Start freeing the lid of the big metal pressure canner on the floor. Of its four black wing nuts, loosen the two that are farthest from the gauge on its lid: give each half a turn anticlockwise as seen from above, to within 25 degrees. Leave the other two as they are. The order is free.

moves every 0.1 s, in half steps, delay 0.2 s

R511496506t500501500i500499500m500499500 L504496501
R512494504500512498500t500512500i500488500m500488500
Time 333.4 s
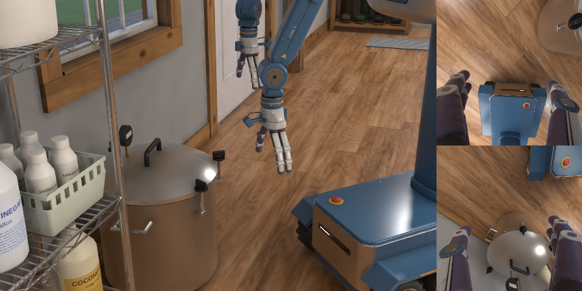C524 R520633696498600499538500408126t500425646i512574647m488574647e550504731 L531654582500600498462502592126t500575645i512426647m488426647e576525587

R504490488500530498500
R494486471502550498500t500510499i500490499m500490499
R487484455500570500500t500507499i500490499m500490499 L504498503
R482480445500590500500t500506500i500489500m500489500
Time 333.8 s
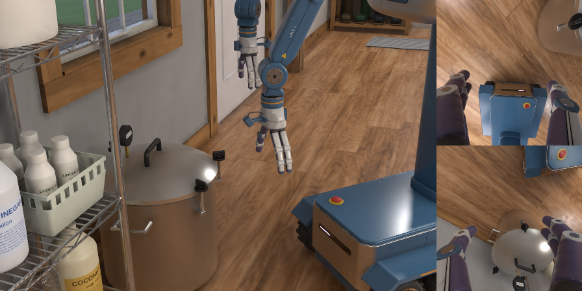C524 R520632694499600500524500403109t500436646i512562647m488562647e548503727 L531654582500600499462501592126t500575645i512426647m488426647e576525587

R477476438500604500500t500506500i500488500m500488500
R474474431500610500500t500506500i500488500m500488500
R472476431498610502500t500507500i500488500m500488500
R470476431497610504500t500508500i500488500m500488500
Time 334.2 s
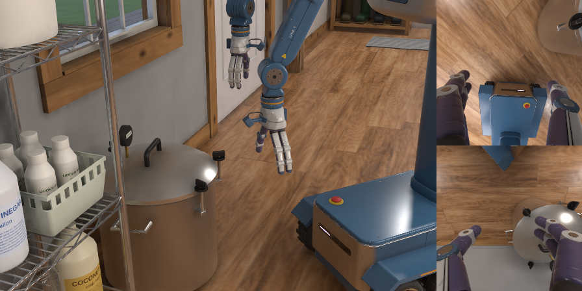C524 R513628680500600502456501410088t500444646i512549647m488549647e542495705 L531654582500600499462501592126t500575645i512426647m488426647e576525587

R469476428498610502500t500509500i500488500m500488500
R469476426496610501500t500509500i500488500m500488500
R469474424496612501500t500509500i500490500m500490500
R469474428496610501500t500509500i500495500m500495500
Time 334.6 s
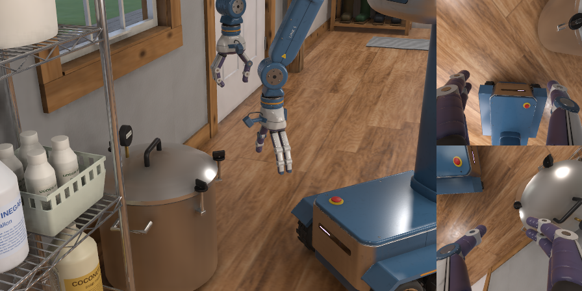C524 R505624664499600502404500472064t500454646i512535647m488535647e542492683 L531654582500600499462501592126t500575645i512426647m488426647e576525587

R469474428496610501500t500512500i500496500m500496500
R467476428498610500500t500512500
R467476426498610500500t500504499i500495499m500495499
R469476426498612502500t500513496i500488497m500488497
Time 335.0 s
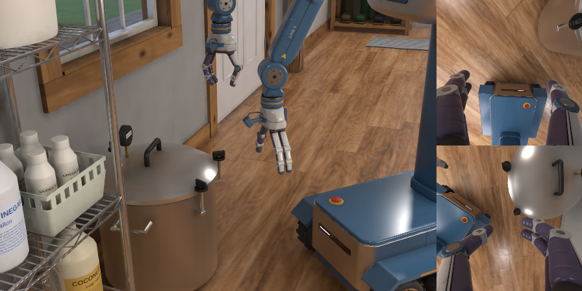C524 R497619647499600501415499552044t500466646i512527647m488527647e545492668 L531654582500600499462501592126t500575645i512426647m488426647e576525587

R471476429498610502500t500505499i500497499m500497499
R469474428498612502500t500512497i500494498m500494498
R469476428498610502500t500497502i500507502m500507502
R472478433498604502500
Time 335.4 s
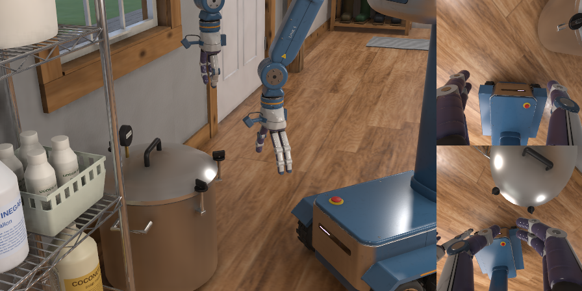C524 R490614631500600501482499598026t500476644i512520645m488520645e547497657 L531654582500600499462501592126t500575645i512426647m488426647e576525587

R477478440498594500500
R483482453498574500500
R487486464498558502500
R497492481500536502500
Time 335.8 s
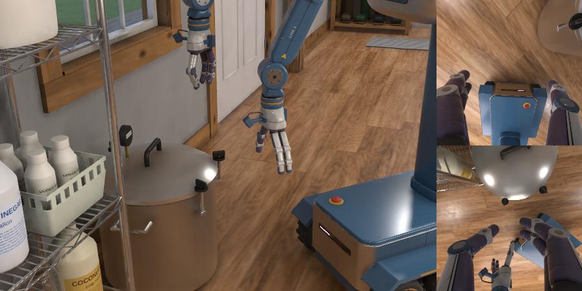C524 R484610618500600501546499589034t500474645i512525647m488525647e547504650 L531654582500600499462501592126t500575645i512426647m488426647e576525587

R503494494
hold
hold
hold
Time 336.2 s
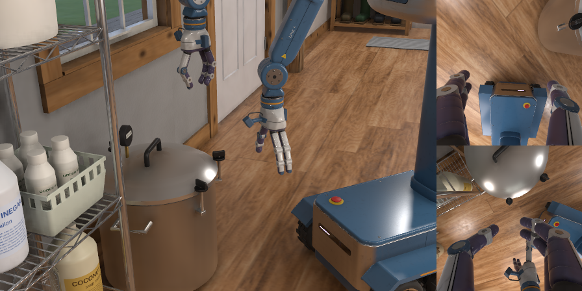C524 R481609613500600501570500571036t500473645i512526647m488526647e547508648 L531654582500600499462501592126t500575645i512426647m488426647e576525587

hold
hold
R508496503
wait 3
R508500503 L504498503
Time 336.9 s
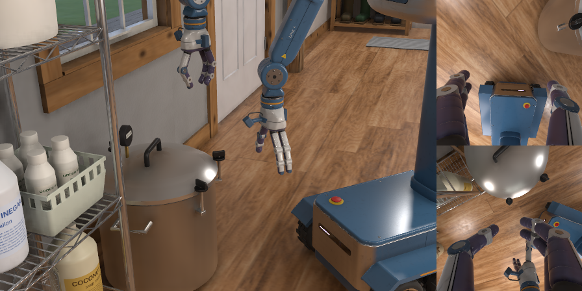C524 R481608613500600500570500571036t500473645i512526647m488526647e547508648 L531654582500600499462501592126t500575645i512426647m488426647e576525587

R508506503e486562500 L504506503e499540484
R508516501e486574500 L503516505e499550484
R506524501e486582500 L503524505e498558486
R506532501e486588500 L504530503e499564484
R508540503e486594502 L504538503e499572482
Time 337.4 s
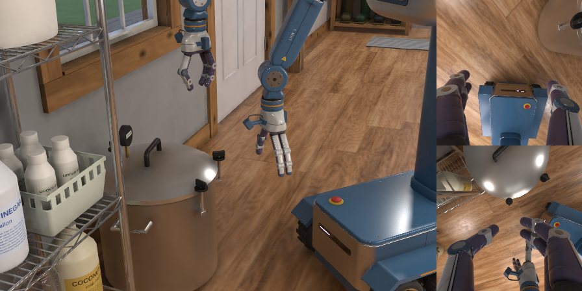C524 R481611613500600500570500571036t500473645i512526647m488526647e547510648 L531656582500600499462501592126t500575645i512426647m488426647e576527587

R508546503e486600500 L504546503e499580482
R506544503e486598502 L504544503e499578484
R506538503e486594500 L504538503e501572484
R508532501e488588500 L504530503e500564486
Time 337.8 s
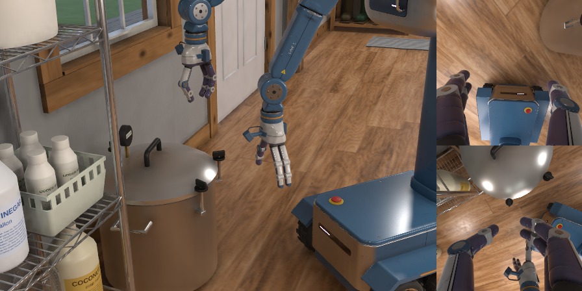C524 R481620613500600500570500571036t500473645i512526647m488526647e547519648 L531665582500600499462501592126t500575645i512426647m488426647e576536587

R508534501e488590500 L506534503e500568486
R506534503e488588500 L504534503e500568486
R506532503e488586502 L502532502e500566486
R508538503e488590500 L504536503e500570486
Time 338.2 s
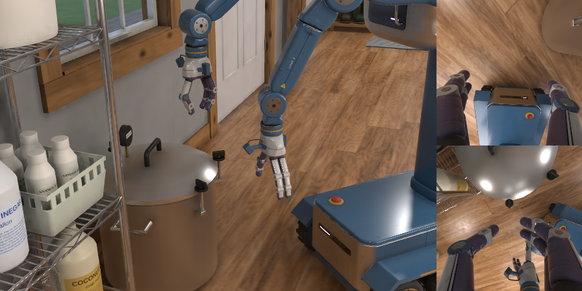C524 R481629613500600500570500571036t500473645i512526647m488526647e546528648 L531674582500600499462501592126t500575645i512426647m488426647e576545586

R508536501e488590500 L504536503e500570486
R506534501e488588500 L504534503e500568486
R506530501e488584500 L504530503e500564486
R508528503e488582502 L504528503e500560488
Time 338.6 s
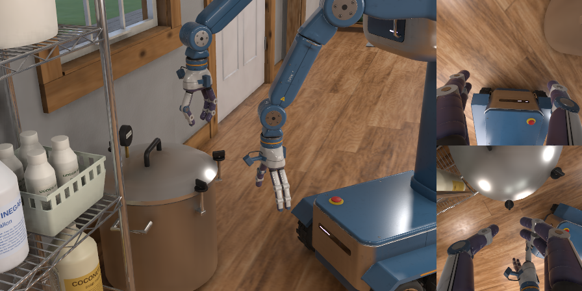C524 R481637613500600500570500571036t500473645i512526647m488526647e546536648 L531682582500600499462501592126t500575645i512426647m488426647e576554586

R506534503e488586502 L504532503e500566488
R506534503e488586500 L504532503e500566488
R506536503e488586500 L504536503e500568486
R506530503e488582500 L502532502e500564486
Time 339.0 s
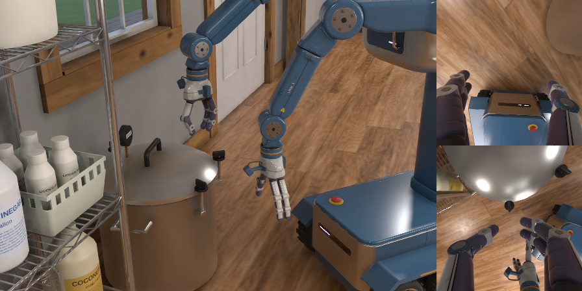C524 R481644613500600500570500571036t500473645i512526647m488526647e546544648 L531690582500600499462501592126t500575645i512426647m488426647e576561586

R508526503e490580500 L504526503e500558488
R508534501e490586500 L504532503e500564488
R506536501e488588500 L504536503e500568488
R506536503e488586500 L504536501e500568486
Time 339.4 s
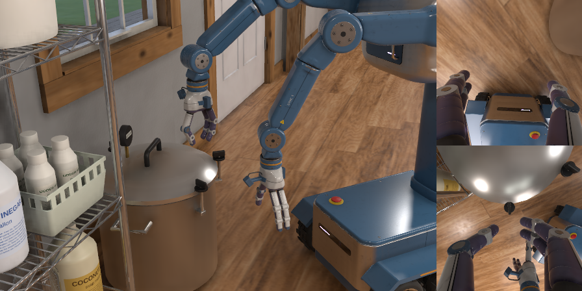C524 R481652613500600500570500571036t500473645i512526647m488526647e546552648 L531698582500600499462501592126t500575645i512426647m488426647e576569586

R506538503e488586500 L502536502e500568488
R506532503e490582500 L502532502e500564488
R506534503e490584500 L504534503e500566488
R508536501e490584500 L504534503e500564488
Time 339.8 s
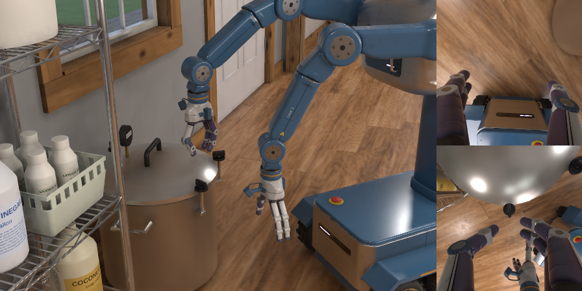C524 R481660613500600500570500571036t500473645i512526647m488526647e546561648 L531705582500600499462501592126t500575645i512426647m488426647e576578586

R506534501e490582500 L504534503e500564488
R506532503e490580500 L502532500e500562488
R506528503e490578500 L502526500e500558490
R506518503e492568501 L504516503e499546492
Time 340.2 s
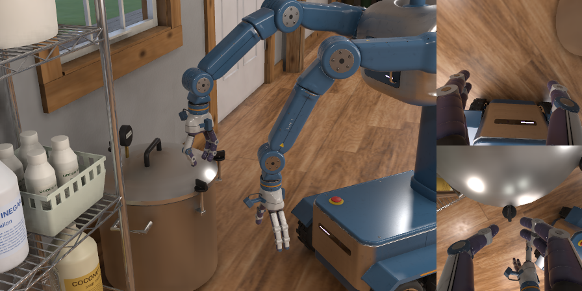C524 R481668613500600500570500571036t500473645i512526647m488526647e546569648 L531713582500600499462501592126t500575645i512426647m488426647e576586586

R506506503 L504508503
hold
hold
L504498503
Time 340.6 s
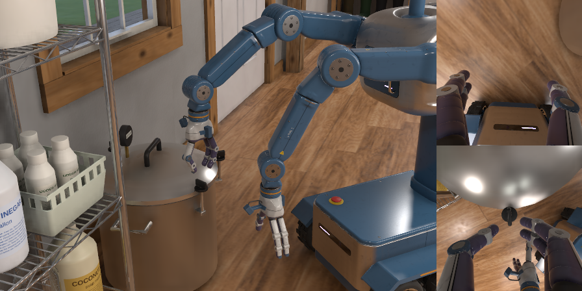C524 R481673613500600500570500571036t500473645i512526647m488526647e546574648 L531719582500600499462501592126t500575645i512426647m488426647e576591586

hold
hold
R506512501t500505500i500495500m500495500
R506528501
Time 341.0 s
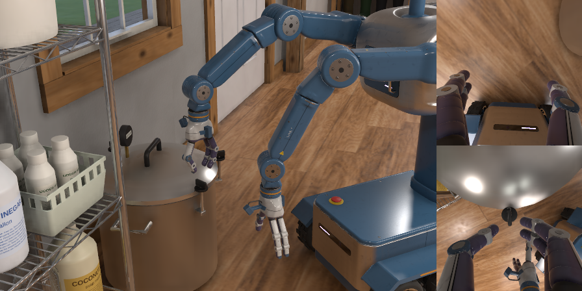C524 R481673613500600500570500571036t500473645i512526647m488526647e546574648 L531719582500600499462501592126t500575645i512426647m488426647e576591586

R506540503498498500500t500505500i500494500m500494500
R506544503t500505500i500494500m500494500
R506542503t500505500i500495500m500495500
R506536503t500505500i500494500m500494500
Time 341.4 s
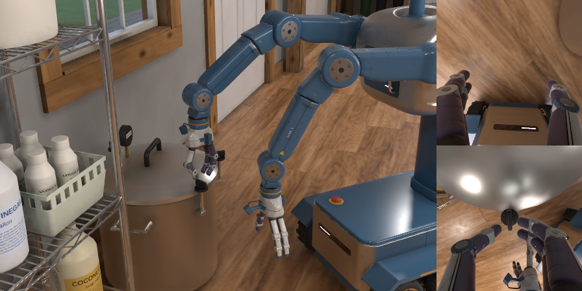C524 R481680613500600500569500572025t500479645i512521647m488521647e545578648 L531719582500600499462501592126t500575645i512426647m488426647e576591586

R508526503t500505500i500494500m500494500
R508518503t500505500i500494500m500494500
R508508503t500505500i500494500m500494500
Rt500505500i500499500m500499500
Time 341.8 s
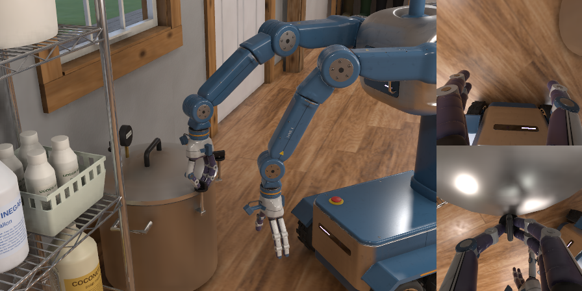C524 R481688613500600500569500572012t500485645i512514647m488514647e544585648 L531719582500600499462501592126t500575645i512426647m488426647e576591586

Rt500501499i500499499m500499499
Rt500512494i500490495m500490495
Rt500522487i500480491m500480491
Rt500529481i500474487m500474487
hold
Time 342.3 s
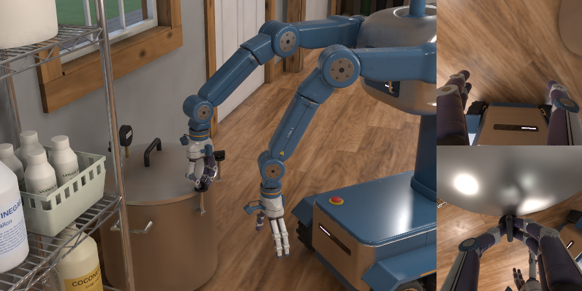C524 R481688613500600500569500572006t500489645i512512646m488512646e544586648 L531719582500600499462501592126t500575645i512426647m488426647e576591586

R506502503500496500500t500528482i500476488m500476488
R506502501500484500500
R506502503500466500500t500528483
R506502503498444500500
R506502503498426502500
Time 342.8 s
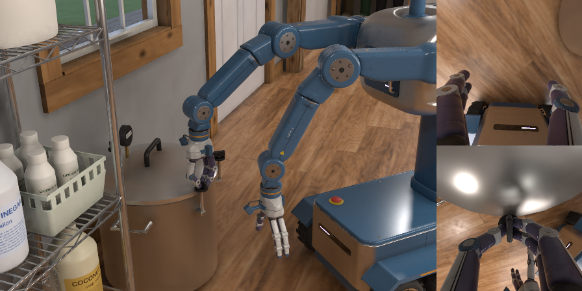C524 R481688613500600500566500575004t500490644i512511646m488510645e544587648 L531719582500600499462501592126t500575645i512426647m488426647e576591586

R506502503498410502500
R506502501500402500500
R506502501500398500500
R506502501498396502500
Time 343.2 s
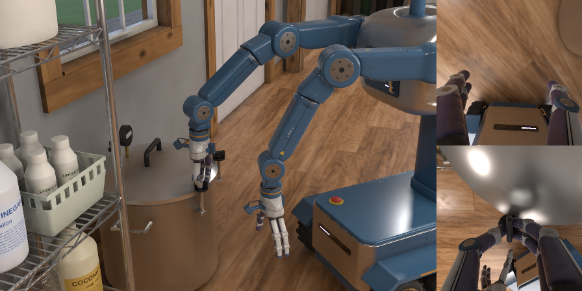C524 R481688613500600500520500598004t500490644i512511645m488510645e544586648 L531719582500600499462501592126t500575645i512426647m488426647e576591586

R506502501498394500500
R506502501500394500500
R506502499498396500500
R506502499498394500500
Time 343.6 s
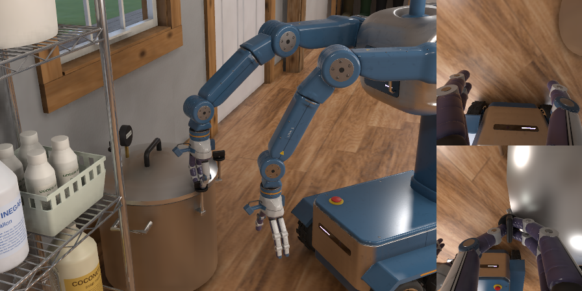C524 R481688613500600500447500585004t500490644i512511646m488510645e544586648 L531719582500600499462501592126t500575645i512426647m488426647e576591586

R506502499498396500500
R506502499500394500500
R506502499500394500500
R506502499500396500500
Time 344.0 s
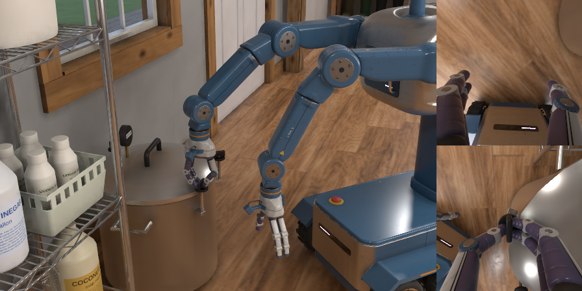C524 R481688613500600500403500525004t500490644i512511645m488509645e544586648 L531719582500600499462501592126t500575645i512426647m488426647e576591586

R506502501498404500500
R506502501498416500500
R506502501500434500500
R506502501500452500500
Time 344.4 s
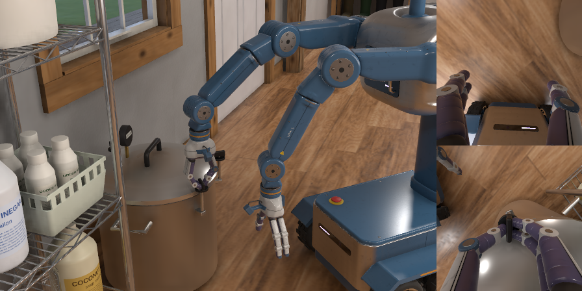C524 R481688613500600500412500453004t500489644i512511646m488509645e544586648 L531719582500600499462501592126t500575645i512426647m488426647e576591586

R506502501500474500500
hold
hold
R508500501498498500500t500522487i500481491m500483492
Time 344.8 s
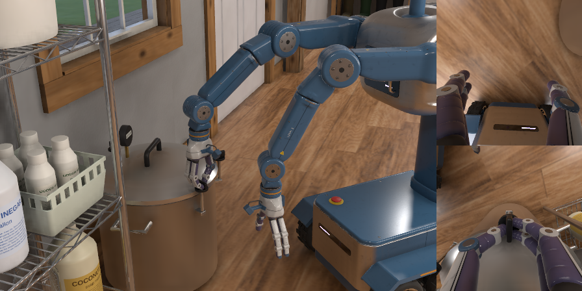C524 R481688613500600500433500425004t500490644i512511646m488509645e544586648 L531719582500600499462501592126t500575645i512426647m488426647e576591586

Rt500508497i500493498m500494498
R506498501t500499500i500501500m500501500
R508496501t500497500i500503500m500503500
R508490501t500496500i500505500m500505500
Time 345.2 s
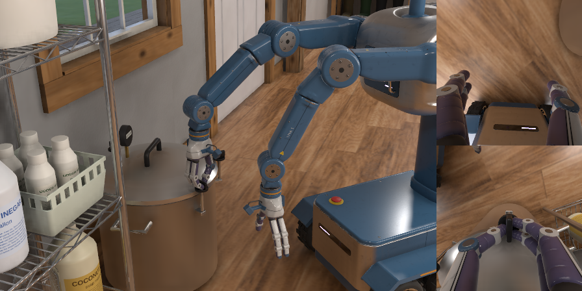C524 R481688613500600500434500425004t500489644i512511646m488509645e544586648 L531719582500600499462501592126t500575645i512426647m488426647e576591586

R508478501t500486500i500514500m500516500
R506464503t500486501m500514501
R505454505500502500500t500491501
R509454518500516500500i500503500
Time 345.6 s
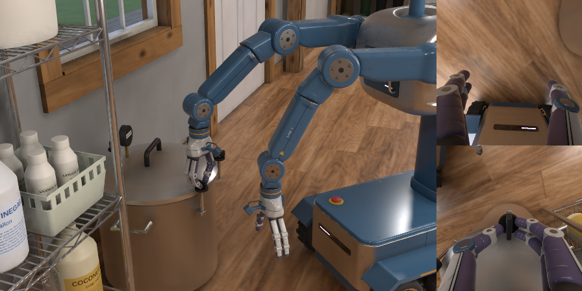C524 R481685613500600500434500425024t500479645i512520646m488520646e544584648 L531719582500600499462501592126t500575645i512426647m488426647e576591586

R513458532500536500500m500501500
R516468553500558500500
R518480568500574500500
R520490580500590500500
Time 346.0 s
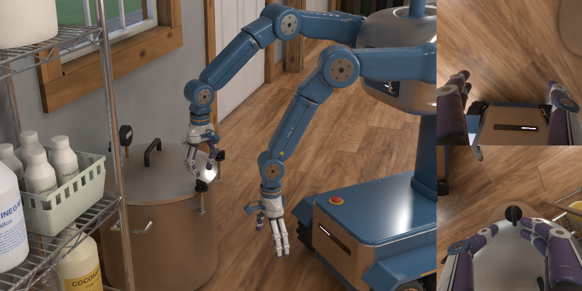C524 R482677618500600500421499438036t500473646i512526646m488526646e546574649 L531719582500600499462501592126t500575645i512426647m488426647e576591586

R523496589500600498500
R524498593500606498500
R526498595500608500500
R526498595500608500500
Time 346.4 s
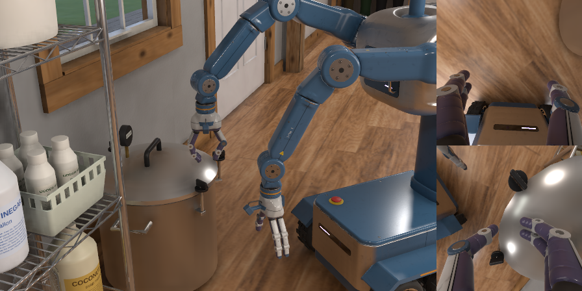C524 R486675635500600499400500503036t500473646i512526646m488526646e545562658 L531719582500600499462501592126t500575645i512426647m488426647e576591586

R524500593500604498500
R523500589502596498500
R520498578502586498500
R515498559502566500500
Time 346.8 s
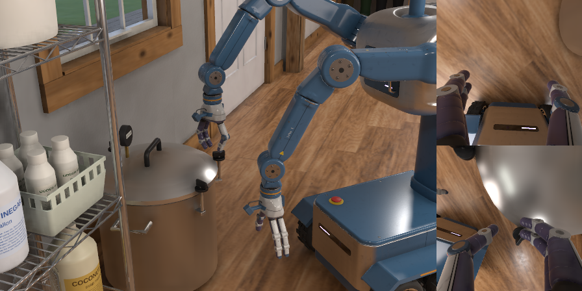C524 R491675655500600498432501573036t500473646i512526646m488526646e544555674 L531719582500600499462501592126t500575645i512426647m488426647e576591586

R511498544502548500500
R504498523502526500500
R503498509
R503498505
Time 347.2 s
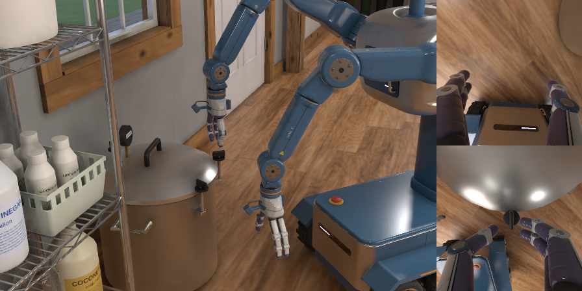C524 R494675666499600498470502595036t500473646i512526646m488526646e544553687 L531719582500600499462501592126t500575645i512426647m488426647e576591586

hold
R504500503t500505500i500496500m500495500
R506512503502502498500
R507524505502504498500t500505500i500496500
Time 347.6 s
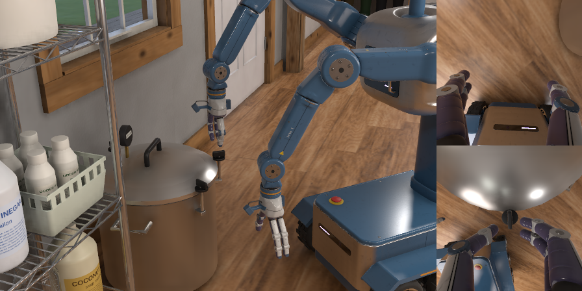C524 R494675667500600499472501596036t500473646i512526646m488526646e544553687 L531719582500600499462501592126t500575645i512426647m488426647e576591586

R507534505502506500500t500505500i500496500m500495500
R507538505t500505500i500496500
R505536505502504500500t500505500i500496500m500495500
R506530503t500505500i500496500m500495500
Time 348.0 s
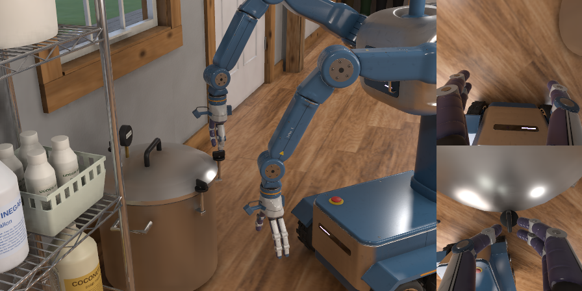C524 R495682667500600500475500597023t500480646i512521646m488520646e542556686 L531719582500600499462501592126t500575645i512426647m488426647e576591586

R504524503t500505500i500496500m500495500
R504516503t500505500i500496500m500495500
Rt500505500i500496500m500495500
R503506505t500499500i500496500m500495500
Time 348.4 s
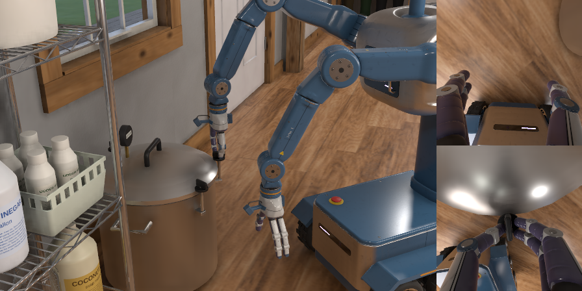C524 R495688667500600501476500597012t500486645i512516646m488514646e540561684 L531719582500600499462501592126t500575645i512426647m488426647e576591586

Ri500496501m500500499
R503508505i500496501m500501500
Ri500495500m500501500
Ri500495500
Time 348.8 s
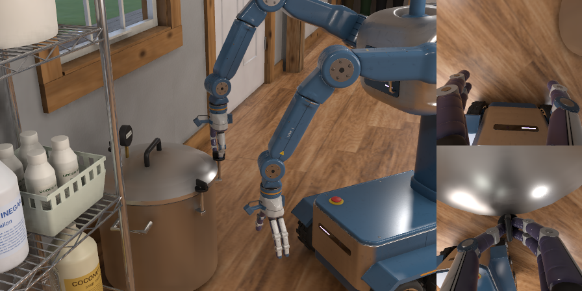C524 R495688667500600500476500597009t500486645i512512647m488512646e540561684 L531719582500600499462501592126t500575645i512426647m488426647e576591586

Rt500506498i500495498m500495498
R504506503500498500500t500518492i500487494m500486494
R504506503500484498500t500528483i500478488m500478489
R504506503500466498500t500529482i500476487m500477488
R504504503500444498500
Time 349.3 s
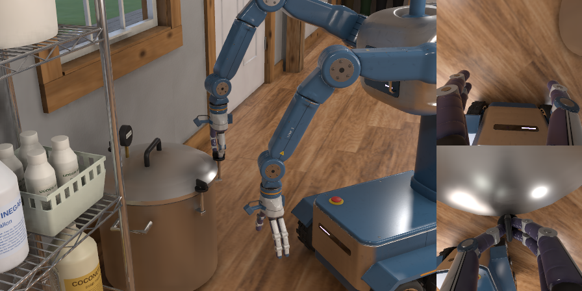C524 R495688667500600500475499597005t500488645i512510646m488511646e540561684 L531719582500600499462501592126t500575645i512426647m488426647e576591586

R504504503500426500500m500479489
R506504503500412500500
R506504503500400498500
R506504503500396498500
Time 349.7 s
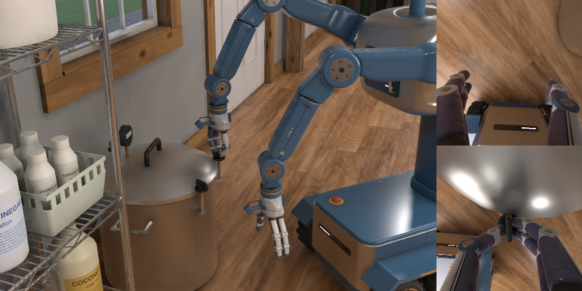C524 R495688667500600501442499581004t500489644i512510645m488509645e540561684 L531719582500600499462501592126t500575645i512426647m488426647e576591586

R506504501500394498500
R506504501500396498500
R506504501501394496500
R508504501502394498500
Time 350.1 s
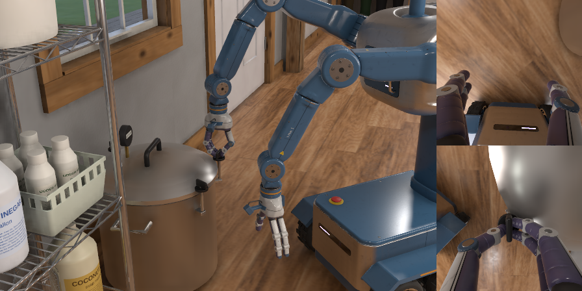C524 R495688668499600500404499530004t500489644i512510645m488510645e540561684 L531719582500600499462501592126t500575645i512426647m488426647e576591586

R508504501502394498500
R508504501500394498500
R508504501501396496500
R508504501502394498500
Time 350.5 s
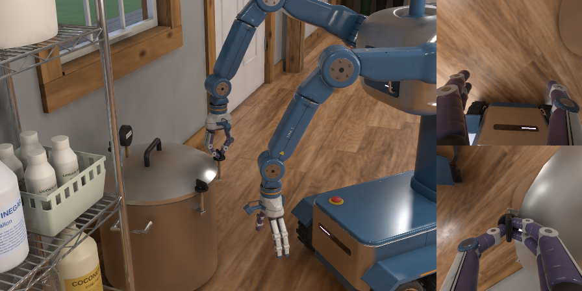C524 R495688668499600500416499446004t500489644i512510645m488509645e540561684 L531719582500600499462501592126t500575645i512426647m488426647e576591586

R506504503502398498500
R506504503502406498500
R506504503500416498500
R506504503500436498500
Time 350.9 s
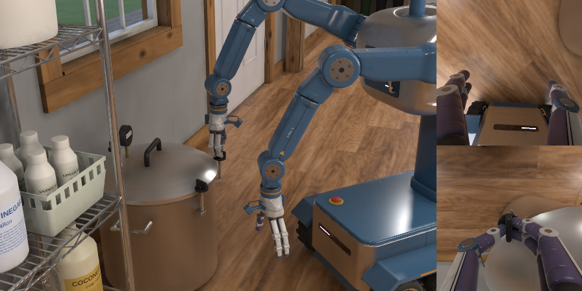C524 R495688667499600500467500406004t500489644i512510645m488509645e540561684 L531719582500600499462501592126t500575645i512426647m488426647e576591586

R505504505502452498500
R505504505502474498500
hold
hold
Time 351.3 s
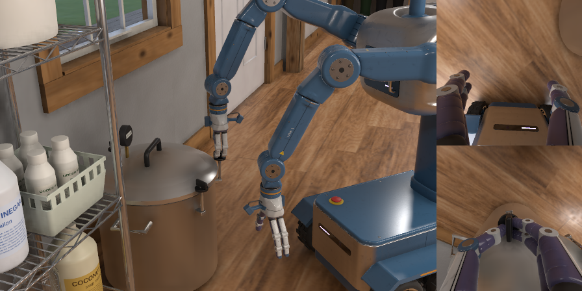C524 R495688667500600500521500402004t500489644i512510646m488509645e540561684 L531719582500600499462501592126t500575645i512426647m488426647e576591586

R505502505500498498500t500521488i500481491m500484493
Rt500508497i500493498m500494498
R505500505t500499500i500501500m500501500
R505498505t500497500i500503500m500503500
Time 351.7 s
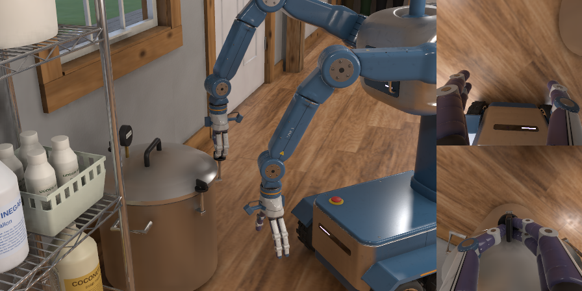C524 R495688667500600500529500404004t500489644i512510646m488509645e540561684 L531719582500600499462501592126t500575645i512426647m488426647e576591586

R505492505t500495500i500504500m500505500
R503480505t500481501i500519500m500519501
R502464502t500471501i500530500m500531501
R504454503t500465501i500536500m500536501
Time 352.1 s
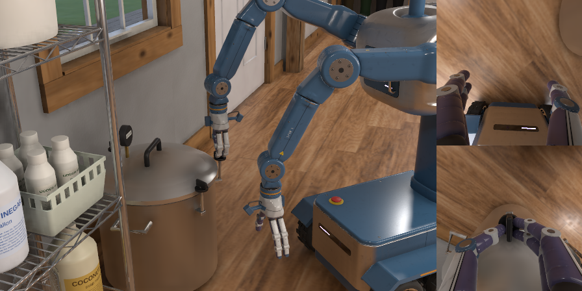C524 R495687667501600500529500404013t500484644i512515646m488514645e540561684 L531719582500600499462501592126t500575645i512426647m488426647e576591586

R509444506t500476500i500525500
R513436506
R519434507
R527436510i500501500
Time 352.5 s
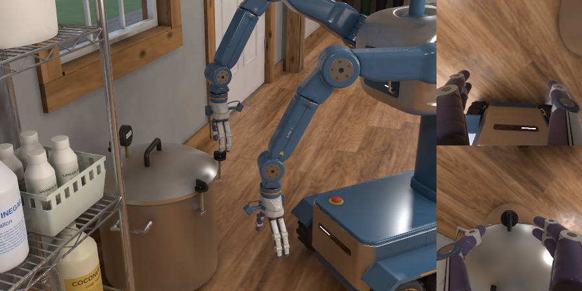C524 R496677668500600500529500404085t500448646i512551647m488550647e543554687 L531719582500600499462501592126t500575645i512426647m488426647e576591586

R530440513
R534444513
R532454513
R528464513
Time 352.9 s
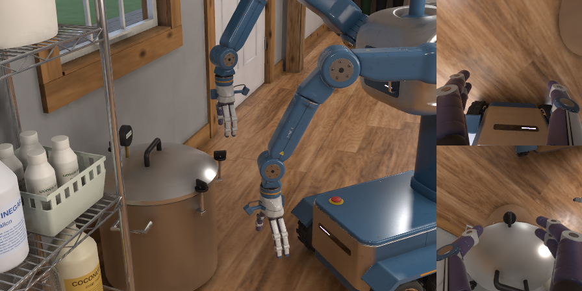C524 R501664669500600500529500404089t500446645i512553647m488553647e550544693 L531719582500600499462501592126t500575645i512426647m488426647e576591586

R523476510
R519484509
R511490506
hold
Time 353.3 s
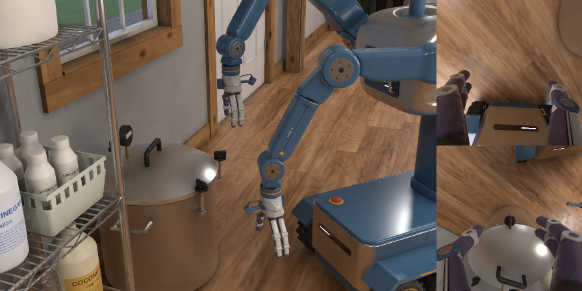C524 R506657671500600500529500404089t500446645i512553647m488553647e556538699 L531719582500600499462501592126t500575645i512426647m488426647e576591586

hold
hold
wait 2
R503498505
R503498507
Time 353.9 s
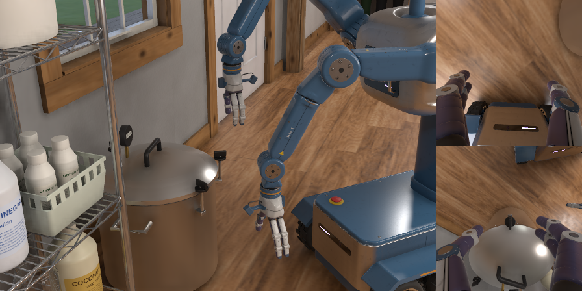C524 R507656671501600500529500404089t500446645i512553647m488553647e557537699 L531719582500600499462501592126t500575645i512426647m488426647e576591586

hold
hold
hold
hold
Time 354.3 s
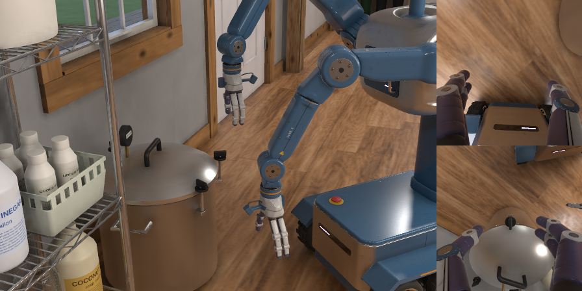C524 R507656671501600500529500404089t500446645i512553647m488553647e557537700 L531719582500600499462501592126t500575645i512426647m488426647e576591586

hold
hold
hold
hold
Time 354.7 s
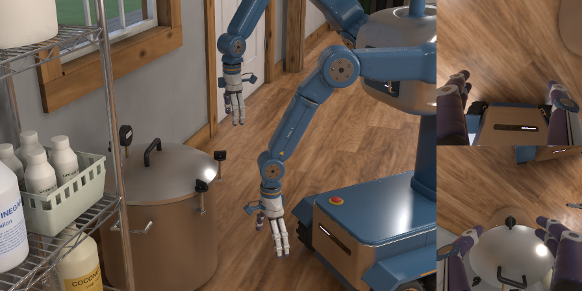C524 R507656671501600500529500404089t500446645i512553647m488553647e557537700 L531719582500600499462501592126t500575645i512426647m488426647e576591586

hold
hold
hold
hold
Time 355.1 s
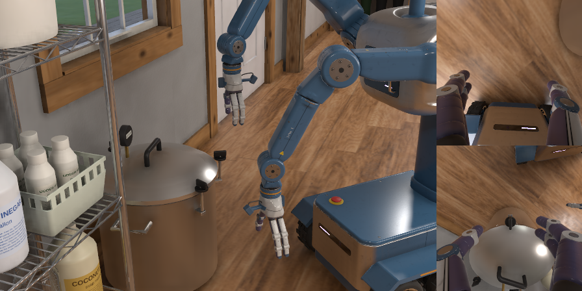C524 R507656671501600500529500404089t500446645i512553647m488553647e557537700 L531719582500600499462501592126t500575645i512426647m488426647e576591586

done
